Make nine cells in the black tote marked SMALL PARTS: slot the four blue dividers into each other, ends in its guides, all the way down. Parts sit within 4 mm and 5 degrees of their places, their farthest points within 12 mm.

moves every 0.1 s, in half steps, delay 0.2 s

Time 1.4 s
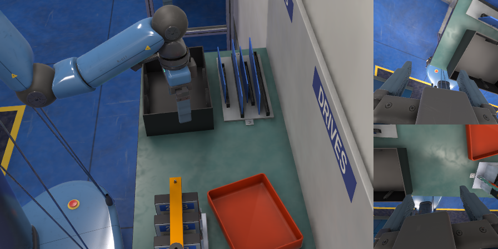C545 R481700469500600500525500403094e406667456 L468700591500600500525500403094e394660569

hold
B501500496
B505500485
B509501470
B514501457
B517501446
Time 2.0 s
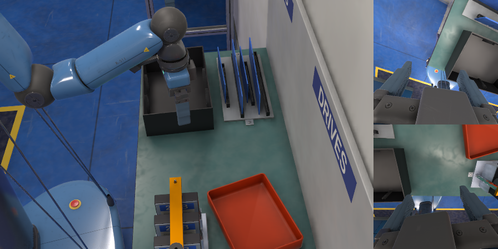C545 R481700461500600500518500402094e406667454 L476700584500600500518500402094e399660567

B520501437
B521501432
B522501430
B521501431
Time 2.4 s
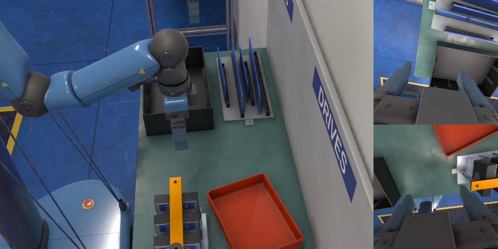C545 R481700441500600500501500400094e405667446 L497700563500600500501500400094e419660558

B520501435
B517501443
B514501453
B511501465
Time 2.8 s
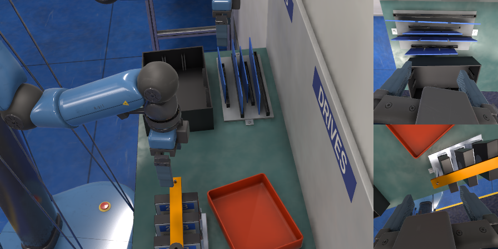C545 R474700415500600500480500402094e402667438 L517700531500600500480500402094e438660545

B507500479
hold
hold
L501506511500514500460 B500500500
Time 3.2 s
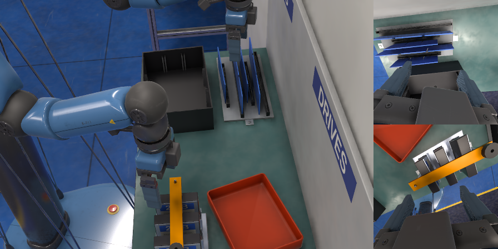C545 R472700409500600500474500403094e400667435 L521700523500600500474500403094e444660539

L510518520500532500460
L519528525500546500460
L522534530500554500460
L521536532500558500460
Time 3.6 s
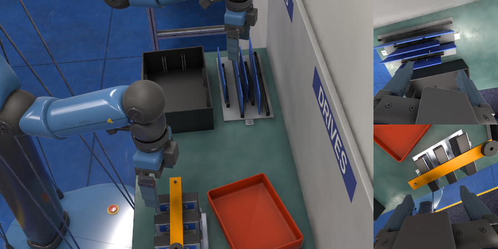C545 R471700409500600500474500403094e400667435 L522704526500600500454500411074e445660540

L520536533500558500460
L520534533498558499500
L520534533500558497500
L520534533501560498500
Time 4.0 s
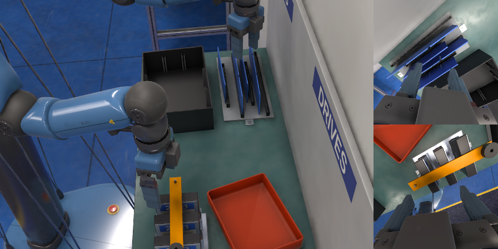C545 R472700409500600500474500403094e400667435 L527712533499600500420499440040e448658543

L520534533500558500500
L519536530500556500500
L519538528501552498500
L512540520501536498500
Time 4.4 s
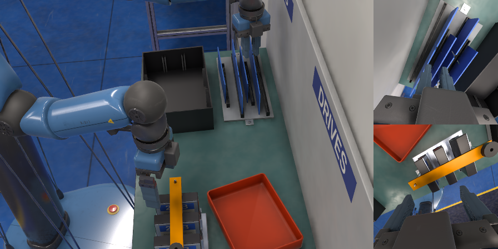C545 R472700409500600500474500403094e400667435 L532720541500600500402499480020e452656545

L506536512498520499500
L501522506498510499500
hold
hold
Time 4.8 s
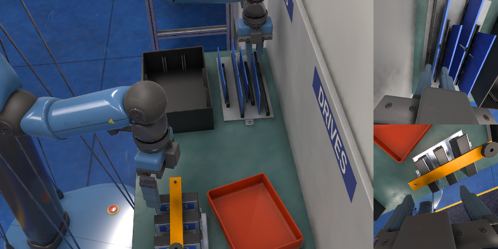C545 R472700409500600500474500403094e400667435 L534728544500600499400500500020e455654547

hold
hold
L501512498
L501526498502498501500
L501530498
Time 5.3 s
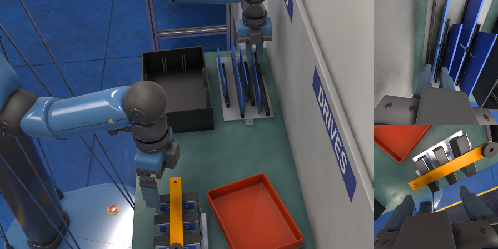C545 R472700409500600500474500403094e400667435 L534729544500600499400500500020e455654547

L500530500500500500480
L499524502
L500514500
hold
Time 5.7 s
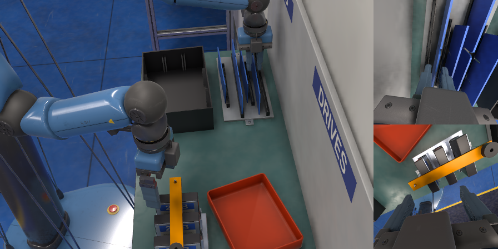C545 R472700409500600500474500403094e400667435 L534736544500600500400500499020e458652546

L500500500
hold
hold
hold
hold
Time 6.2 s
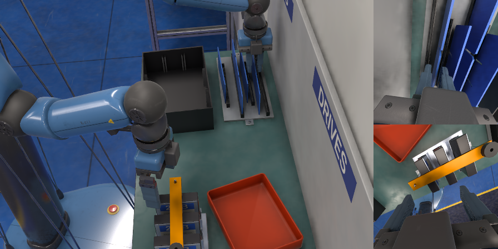C545 R472700409500600500474500403094e400667435 L534736544500600500400500499019e459651546

hold
hold
L500474500
L500444500
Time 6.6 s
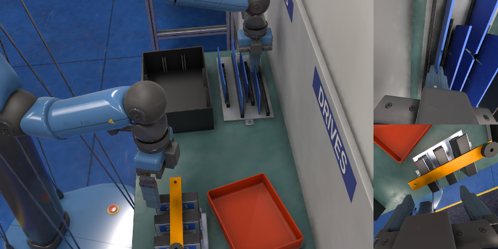C545 R472700409500600500474500403094e400667435 L534736544500600500400500499002e459651546

L497420500
L493408499
L474412495
L447432489502498501500
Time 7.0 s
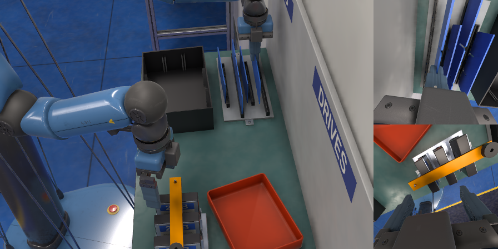C545 R472700409500600500474500403094e400667435 L534720544500600500400500499002e454655546

L423462485
L404488483502496501500
L396500480
L395502479502496501500
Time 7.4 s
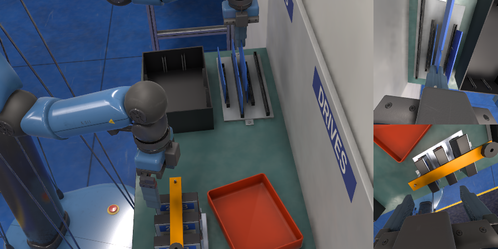C545 R472700409500600500474500403094e400667435 L515710540501600501400501497002e439663546

L396502480
L398502481502498501500
L407504483502496501500
L418510484
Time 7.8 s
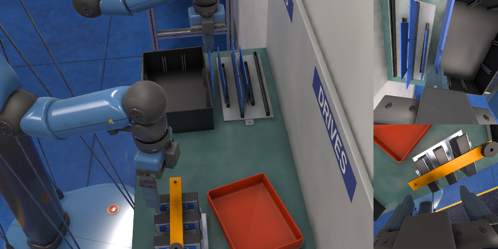C545 R472700409500600500474500403094e400667435 L495710536501600502400501495002e418669546

L443516488
L469520494
L488516499502498501500
hold
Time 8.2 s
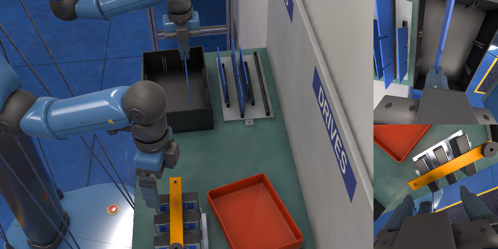C545 R471700409500600500474500403094e400667435 L482714533500600503400500494002e405671548

L503500500500500500500
hold
hold
hold
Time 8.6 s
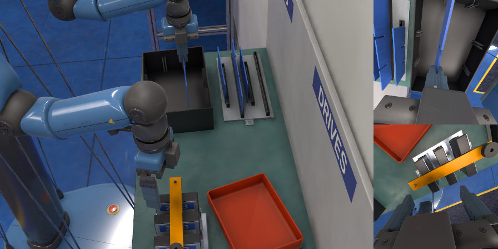C545 R472700409500600500474500403094e400667435 L482714533500600503400500493002e405671548

L499506502
L500514500
L500514497499502502500
L499510494
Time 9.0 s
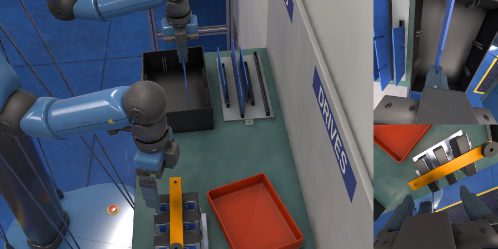C545 R472700409500600500474500403094e400667435 L482716533500600503400500493002e405671548

L500510497498500499500
L500512500496500499500
L499518504496500499500
L499526504496500499500
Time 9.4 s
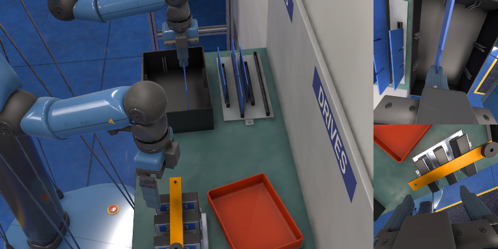C545 R472700409500600500474500403094e400667435 L482719533500600501400500494002e405671548

L499534502
L500542500
L500548500
L499552502
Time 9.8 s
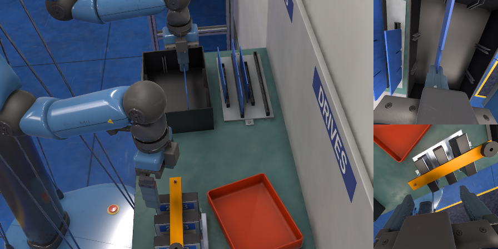C545 R471700409500600500474500403094e400667435 L482726533500600499400500494002e404671548

L499550502
L498546499
L498540499
L499532502
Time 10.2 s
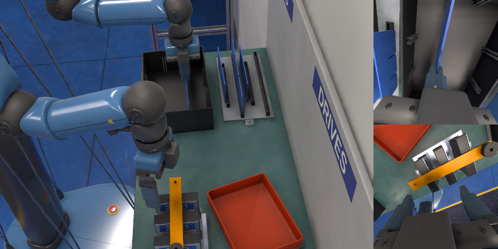C545 R472700409500600500474500403094e400667435 L482734533500600500400500494002e404671548

L499520502
hold
hold
hold
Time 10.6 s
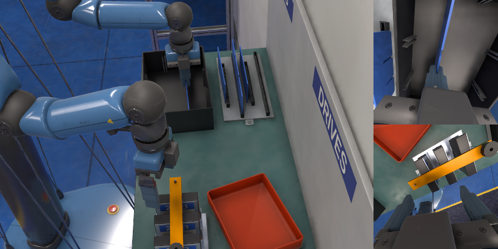C545 R471700409500600500474500403094e400667435 L482737533500600500400500494002e404671548

L499506502500500500512
L499504502500500500518
L499502502
hold
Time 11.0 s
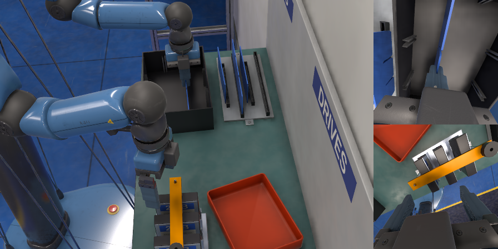C545 R472700409500600500474500403094e400667435 L482737533500600500400500494002e404671548

hold
hold
hold
L498496499500500500490
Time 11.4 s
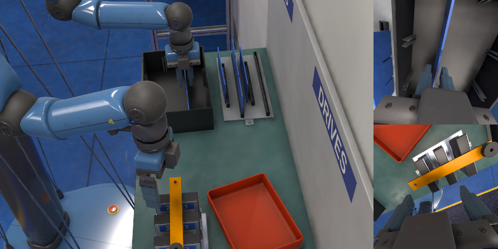C545 R472700409500600500474500403094e400667435 L482738534500600500400500494020e404671548

L498474499
L503450500
L519440505
L538442510
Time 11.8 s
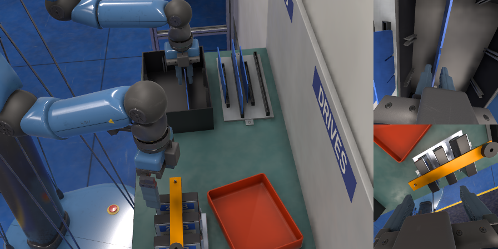C545 R472700409500600500474500403094e400667435 L482732533501600500400501494017e403671548

L566462516500502503500
L591488520
L600498522500502500500
L600500522501504498500
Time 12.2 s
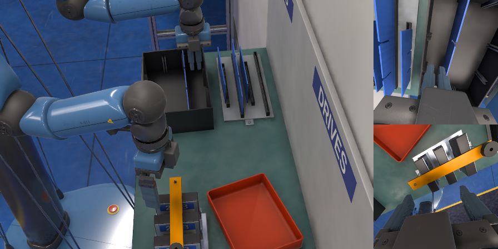C545 R471700409500600500474500403094e400667435 L496724537499600500400499495009e417670547

L592502521
L581506520
L555516515
L532524507498502499500
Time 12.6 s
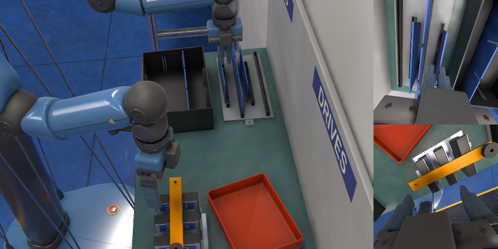C545 R472700409500600500474500403094e400667435 L517725541499600500400499496009e437664546

L513516503
L502504501501500498500
hold
L498500499
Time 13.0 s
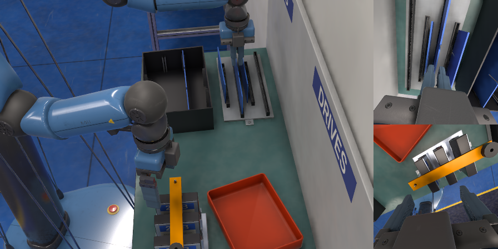C545 R472700409500600500474500403094e400667435 L521728543500600500400500497009e441662546

hold
L500510500
L500522500
L500528500
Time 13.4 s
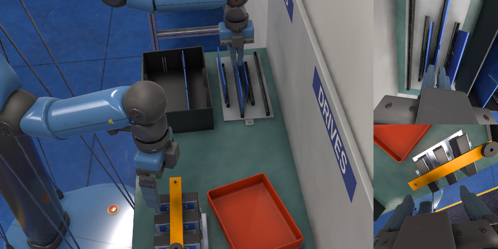C545 R472700409500600500474500403094e400667435 L521729542500600500400500497009e441662546

L501526498500500500491
L500520500
L500512500
hold
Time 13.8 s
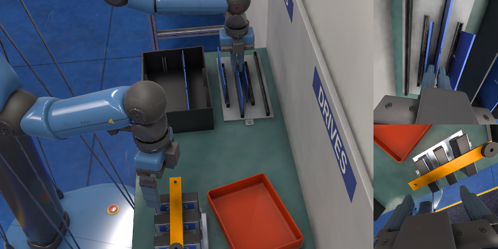C545 R472700409500600500474500403094e400667435 L521735542500600500400500497009e443661546

hold
hold
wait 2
L499472502
L499442502
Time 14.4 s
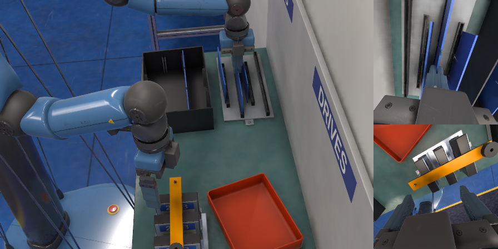C545 R472700409500600500474500403094e400667435 L521735542500600500400500497002e443661546

L498418499
L494406498
L471414495
L442434490
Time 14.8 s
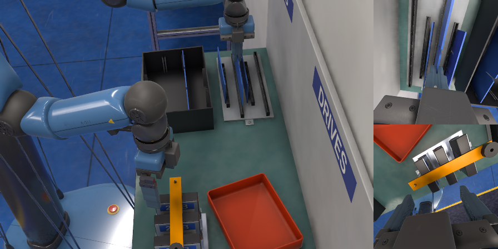C545 R472700409500600500474500403094e400667435 L521719542500600500400500497002e440662546

L415466485502498501500
L401490481
L394500480502498501500
L394500480502498501500
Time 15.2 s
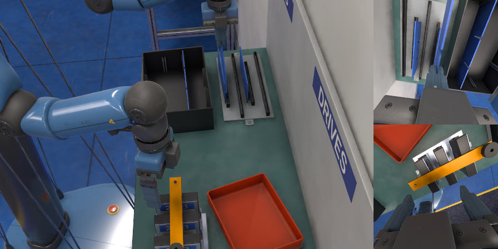C545 R472700409500600500474500403094e400667435 L504710539501600501400501496002e426668546

L395502481502498501500
L396502480502498501500
L402504482
L413508485500498503500
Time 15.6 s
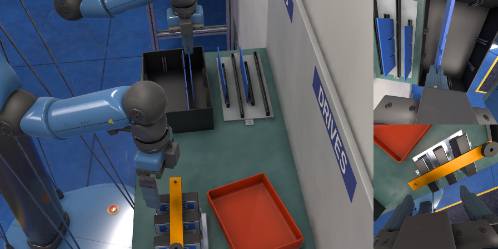C545 R472700409500600500474500403094e400667435 L478710534501600503400501494002e404671548

L440516489
L469522494
L490516497500500500500
hold
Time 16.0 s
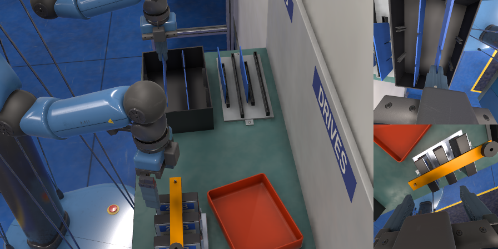C545 R471700409500600500474500403094e400667435 L466713532500600503400500494002e392670551

hold
hold
L500506500
L500514500
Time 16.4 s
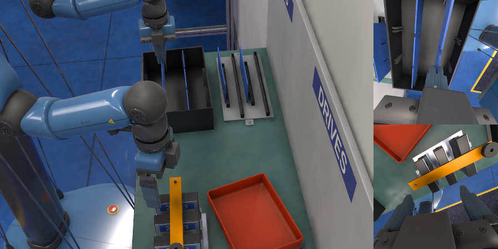C545 R472700409500600500474500403094e400667435 L467714532500600503400500494002e391670551

L500512497
L500508497
L501510498498500499500
L500514500496500499500
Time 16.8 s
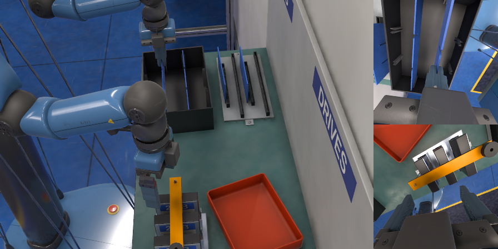C545 R472700409500600500474500403094e400667435 L467716532500600503400500494002e391670552

L499520502496500499500
L498526503
L499534502497500500500
L499540502
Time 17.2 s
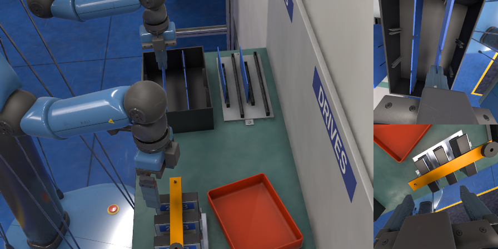C545 R472700409500600500474500403094e400667435 L467720532501600501400501494002e390670552

L500546500
L500550500
L500550500
L500544500
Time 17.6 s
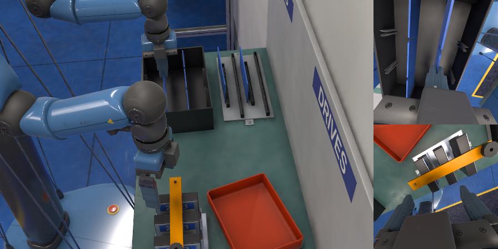C545 R472700409500600500474500403094e400667435 L467729532500600500400500494002e389670552

L500538500
L500530500
L500518500
hold
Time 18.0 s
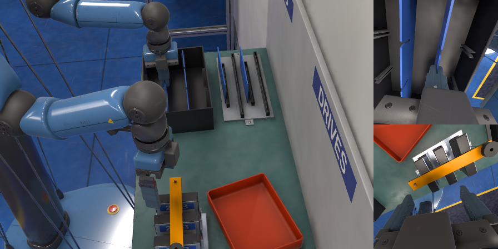C545 R472700409500600500474500403094e400667435 L467736532500600500400500493002e390670552

hold
hold
L500508500500500500512
L500504500500500500518
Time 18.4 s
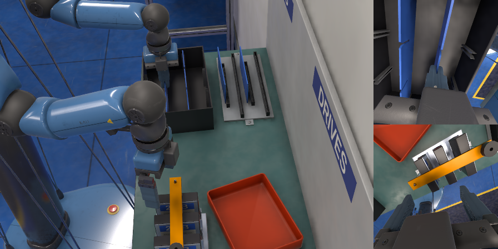C545 R471700409500600500474500403094e400667435 L467736532500600500400500493002e390670552

L500502500
hold
hold
L499494502
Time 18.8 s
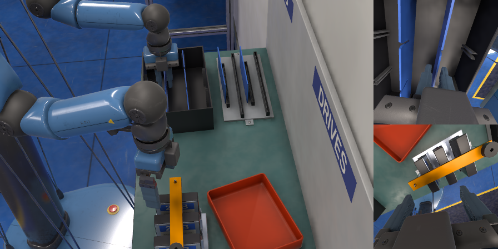C545 R472700409500600500474500403094e400667435 L467737532500600500400500493020e390670552

L499472502
L503450502
L525442507
L553448513
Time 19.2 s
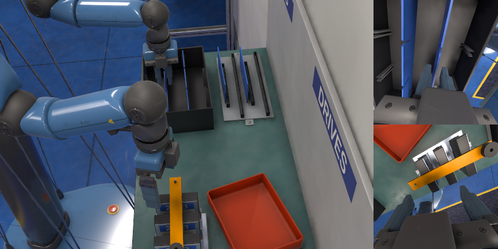C545 R472700409500600500474500403094e400667435 L467731532500600500400500494020e389670552

L580470522
L597492528
L603500530
L603500530
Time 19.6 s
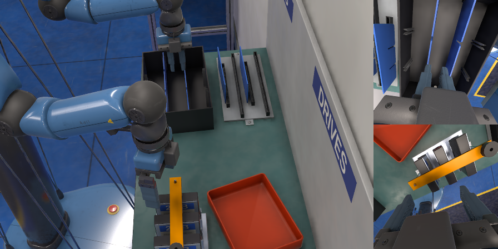C545 R472700409500600500474500403094e400667435 L483724537500600500400500494020e404671548

L596502530
L586506527
L560516517
L535524510
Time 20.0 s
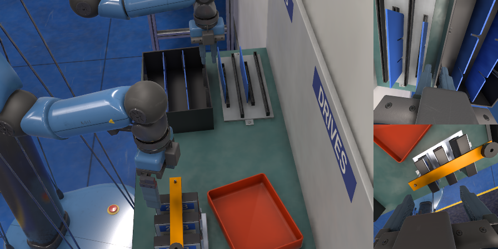C545 R472700409500600500474500403094e400667435 L505725543500600500400500494020e425668547

L513516505
L502504501
hold
hold
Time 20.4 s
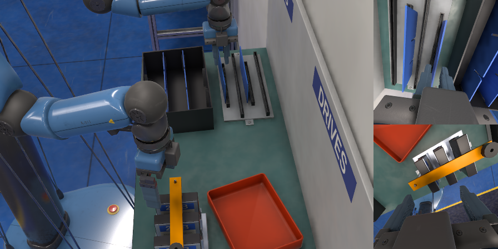C545 R472700409500600500474500403094e400667435 L509728545500600500400500493020e429667547

L498512499
L500526500
L500532500500502500500
L500532500500502500480
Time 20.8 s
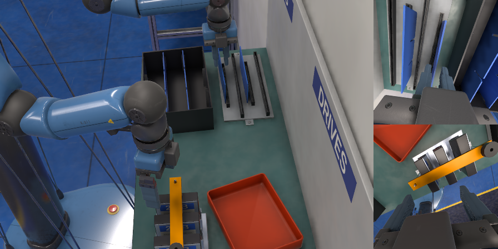C545 R472700409500600500474500403094e400667435 L509731545500600500400500493020e429667547

L500524500
L500512500
L500504500
hold
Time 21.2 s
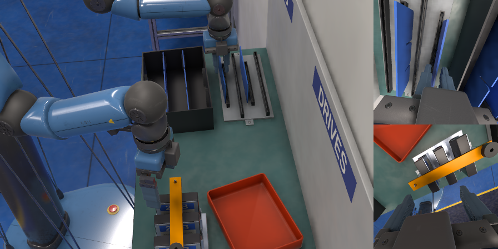C545 R472700409500600500474500403094e400667435 L509736545500600500400500494013e430666547

hold
hold
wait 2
L498472499
L498442499
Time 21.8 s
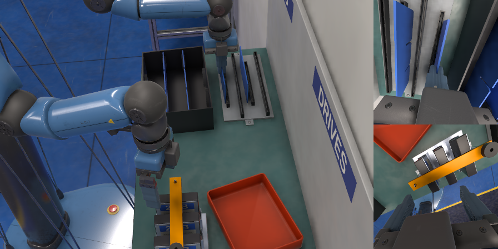C545 R472700409500600500474500403094e400667435 L509736545500600500400500494002e430666547

L500418500
L497406500500496500500
L484418500499480502500
L469440501499464502500
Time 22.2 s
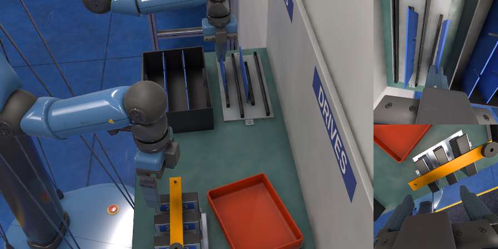C545 R472700409500600500474500403094e400667435 L509719545501600500400501493002e429667547

L459466501500452500500
L454490500500444500500
L453500499499440502500
L454500500499440502500
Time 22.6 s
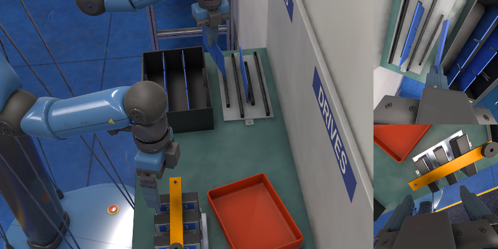C545 R472700409500600500474500403094e400667435 L501711545501600500409501459002e422669548

L453500501499440502500
L453502501500442500500
L453500499502442501500
L453500499499440502500
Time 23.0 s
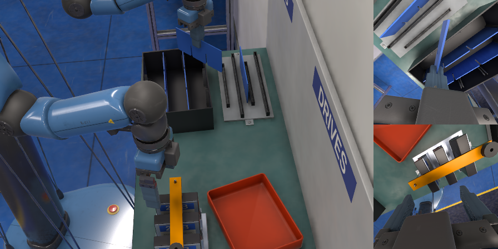C545 R472700409500600500474500403094e400667435 L491711545501600500436500423002e412670548

L454500500499440502500
L454500500500442500500
L456502501500444500500
L459506501500448500500
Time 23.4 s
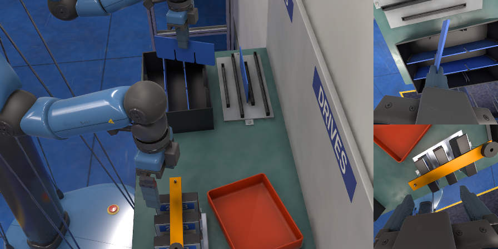C545 R472700409500600500474500403094e400667435 L480711544500600500477500403002e402671548

L472516501500464500500
L484522500500480500500
L493516499
hold
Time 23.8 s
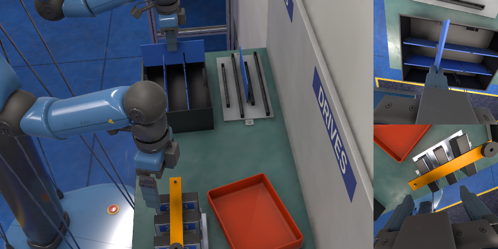C545 R472700409500600500474500403094e400667435 L474715545500600500506500400002e395670549

hold
hold
L502504501499500502500
L502510501499498502500
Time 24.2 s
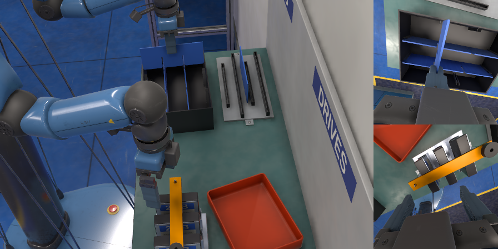C545 R472700409500600500474500403094e400667435 L474715545500600500506500400002e395670549

L502516501
L500522500
L500524500
L500526500
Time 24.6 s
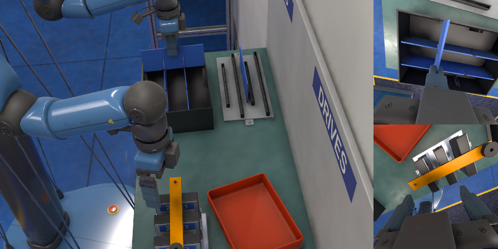C545 R472700409500600500474500403094e400667435 L474719545500600499507499400002e395670549

L500534500
L500542500
L500548500
L500552500
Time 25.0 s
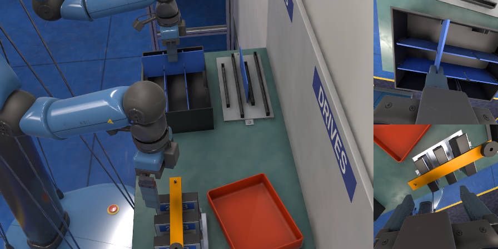C545 R471700409500600500474500403094e400667435 L474725545500600500507500400002e394670549

L500550500
L500544500
L500538500
L500530500
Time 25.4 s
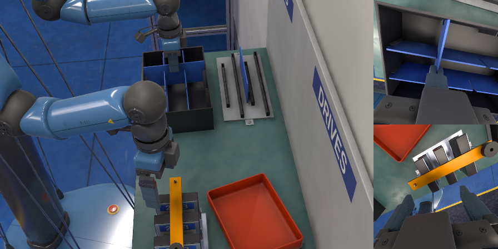C545 R472700409500600500474500403094e400667435 L474735545500600500507500400002e394670549

L500520500
hold
hold
hold
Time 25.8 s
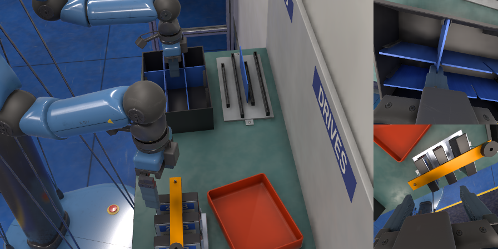C545 R471700409500600500474500403094e400667435 L474737545500600500507500400002e395670549

L500508500500500500512
L500504500500500500518
L500502500
hold
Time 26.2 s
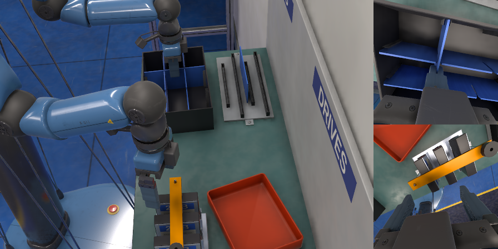C545 R472700409500600500474500403094e400667435 L474737545500600500507500400002e394670549

hold
hold
hold
L500494500
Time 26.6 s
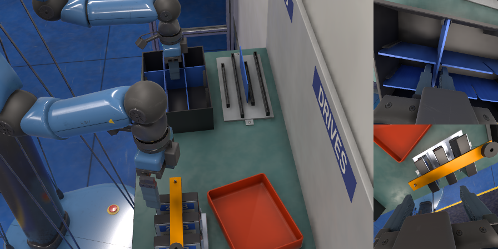C545 R472700409500600500474500403094e400667435 L474738545500600500507500400020e394670549

L500472500
L502448501500502500500
L516438500500514500500
L533442500500530500500
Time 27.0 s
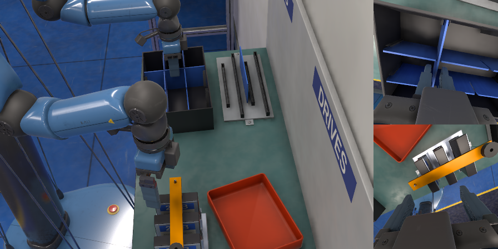C545 R472700409500600500474500403094e400667435 L474732545500600500506500400020e394670549

L551466499500544500500
L564490499500556500500
L570500499502560501500
L571500500500560500500
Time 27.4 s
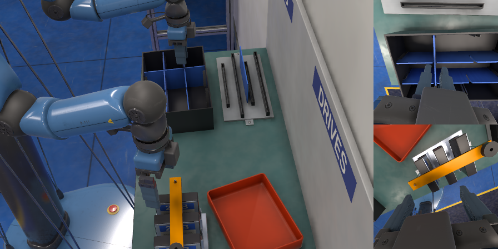C545 R472700409500600500474500403094e400667435 L486724545500600500469500405020e405671548

L570498499500562500500
L567498499500562500500
L567498499500560500500
L570498499500560497500
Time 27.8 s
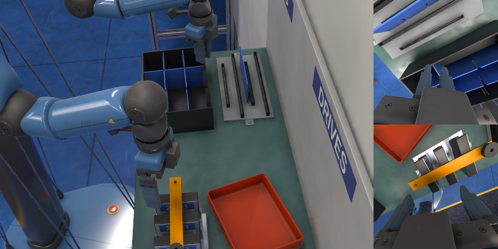C545 R472700409500600500474500403094e400667435 L500724544499600500433499426020e421669548

L570500499500562497500
L570500499500562500500
L567500499500560500500
L561504500501554498500
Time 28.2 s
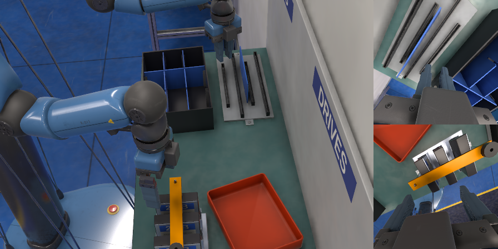C545 R472700409500600500474500403094e400667435 L516724544499600500407499465020e436664547

L544516499500540497500
L526526500498524499500
L510518500500510500500
L503504500
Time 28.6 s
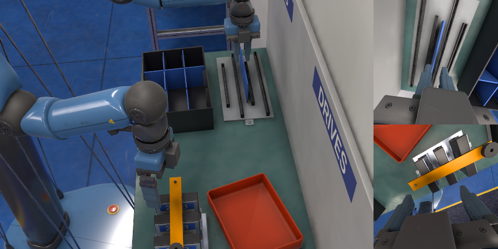C545 R472700409500600500474500403094e400667435 L526728544499600500400499496020e447659547

hold
hold
L498512499
L500526500
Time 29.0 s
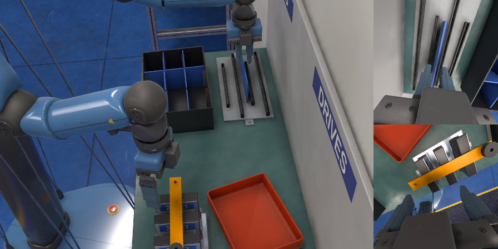C545 R472700409500600500474500403094e400667435 L526728544500600500400500496020e447659547

L500532500501502498500
L499530502501502498480
L499522502
L500512500
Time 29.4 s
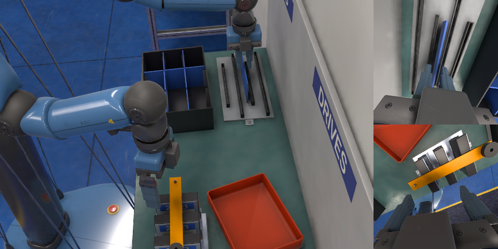C545 R472700409500600500474500403094e400667435 L526735544500600500400500497020e448659547

L500506500
hold
hold
hold
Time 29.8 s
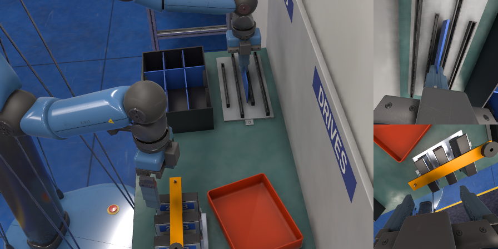C545 R472700409500600500474500403094e400667435 L526736544501600500400501497002e448658547

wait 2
L500474500
L500444500
L498418499
L494404498499496502500
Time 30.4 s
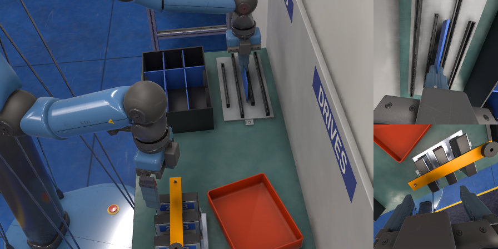C545 R472700409500600500474500403094e400667435 L526732544501600500400501497002e447659547

L476414492499480502500
L458438482499462502500
L443468473500450500500
L434490471500442500500
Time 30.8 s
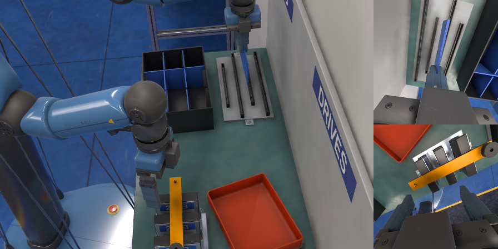C545 R472700409500600500474500403094e400667435 L523714542501600500401501487002e442662546

L432500470499440502500
L432502470499440502500
L434502471499440502500
L434500471499440502500
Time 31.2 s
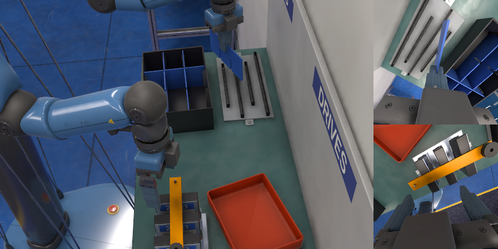C545 R472700409500600500474500403094e400667435 L509711536501600500416501446002e428667545

L434500471499440502500
L433500468500440500500
L433500468500440500500
L434502471499440502500
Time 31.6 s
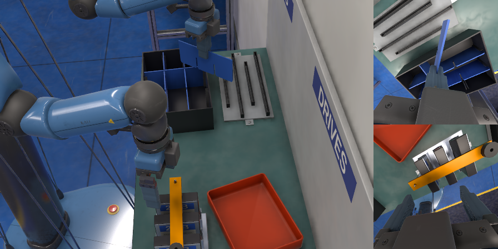C545 R472700409500600500474500403094e400667435 L494711529501600500449500414002e415670545

L437502474499442502500
L443506476499446502500
L459516481499462502500
L477522490500480500500
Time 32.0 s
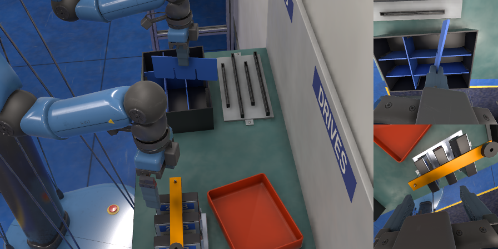C545 R472700409500600500474500403094e400667435 L480711523501600500492500400002e404671548

L491516495500492500500
hold
hold
hold
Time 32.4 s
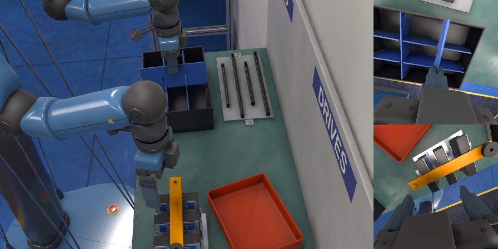C545 R472700409500600500474500403094e400667435 L475715521500600500506500400002e402671549

L499504502500498500500
L499508502499498502500
L499516502
L502520501
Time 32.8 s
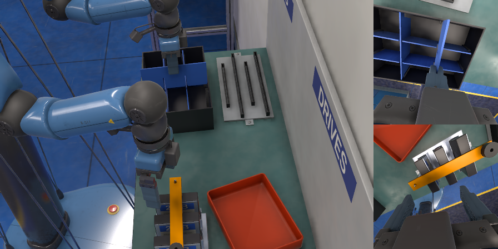C545 R472700409500600500474500403094e400667435 L475716521500600500507500400002e401671549

L500524500
L500526500
L500536500
L500544500
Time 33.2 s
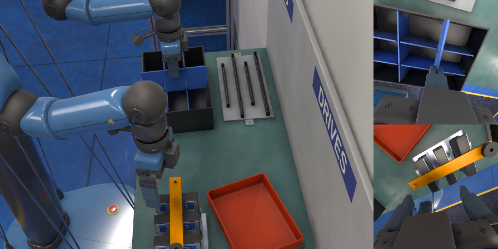C545 R472700409500600500474500403094e400667435 L475720521499600500507500400002e401671549

L499550502
L499554502
L499554502
L500550500
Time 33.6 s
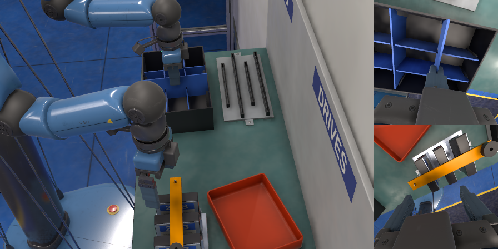C545 R471700409500600500474500403094e400667435 L475728521500600500507500400002e401671549

L500542500
L499534502
L499522502
hold
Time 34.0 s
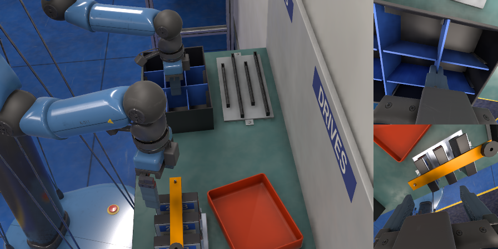C545 R471700409500600500474500403094e400667435 L475736521500600500507500400002e401671549

hold
L499508502500500500512
L499504502500500500518
L500502500
hold
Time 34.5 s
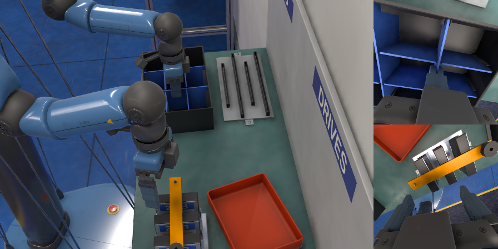C545 R471700409500600500474500403094e400667435 L475737521500600500507500400002e401671549

hold
L499494502
L499476502
L500456500500500500540
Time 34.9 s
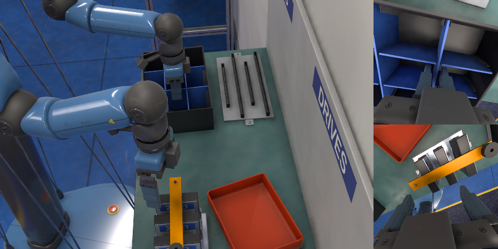C545 R472700409500600500474500403094e400667435 L475737521500600500507500400020e401671549

L500434500
L500416500
L500412500
L500416500
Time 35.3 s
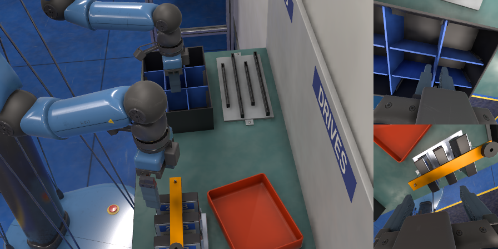C545 R472700409500600500474500403094e400667435 L475725521500600500507500400020e400671549

L498434499
L500454500
L500476500
hold
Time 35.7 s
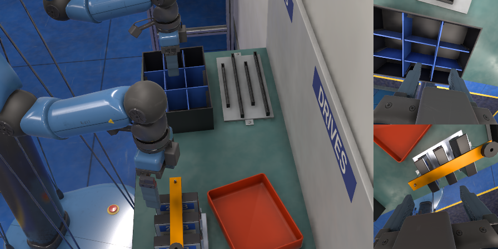C545 R472700409500600500474500403094e400667435 L475709521500600500507500400060e403671548

hold
hold
hold
hold
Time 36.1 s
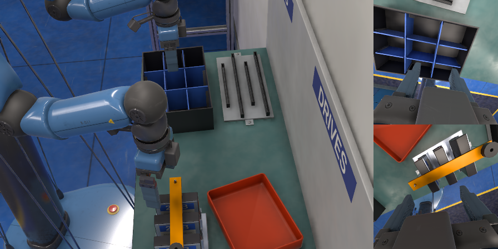C545 R472700409500600500474500403094e400667435 L475707521500600500507500400060e403671548

hold
hold
hold
hold
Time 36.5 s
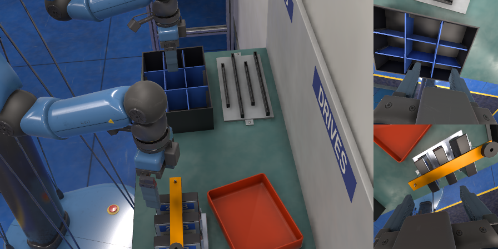C545 R472700409500600500474500403094e400667435 L475707521500600500507500400060e403671548

hold
hold
hold
hold
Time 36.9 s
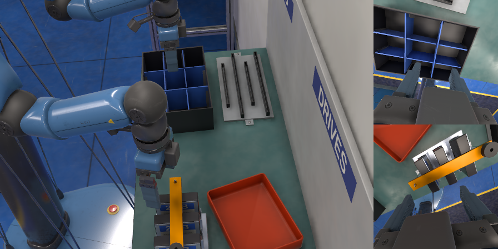C545 R472700409500600500474500403094e400667435 L475707521500600500507500400060e403671548

done
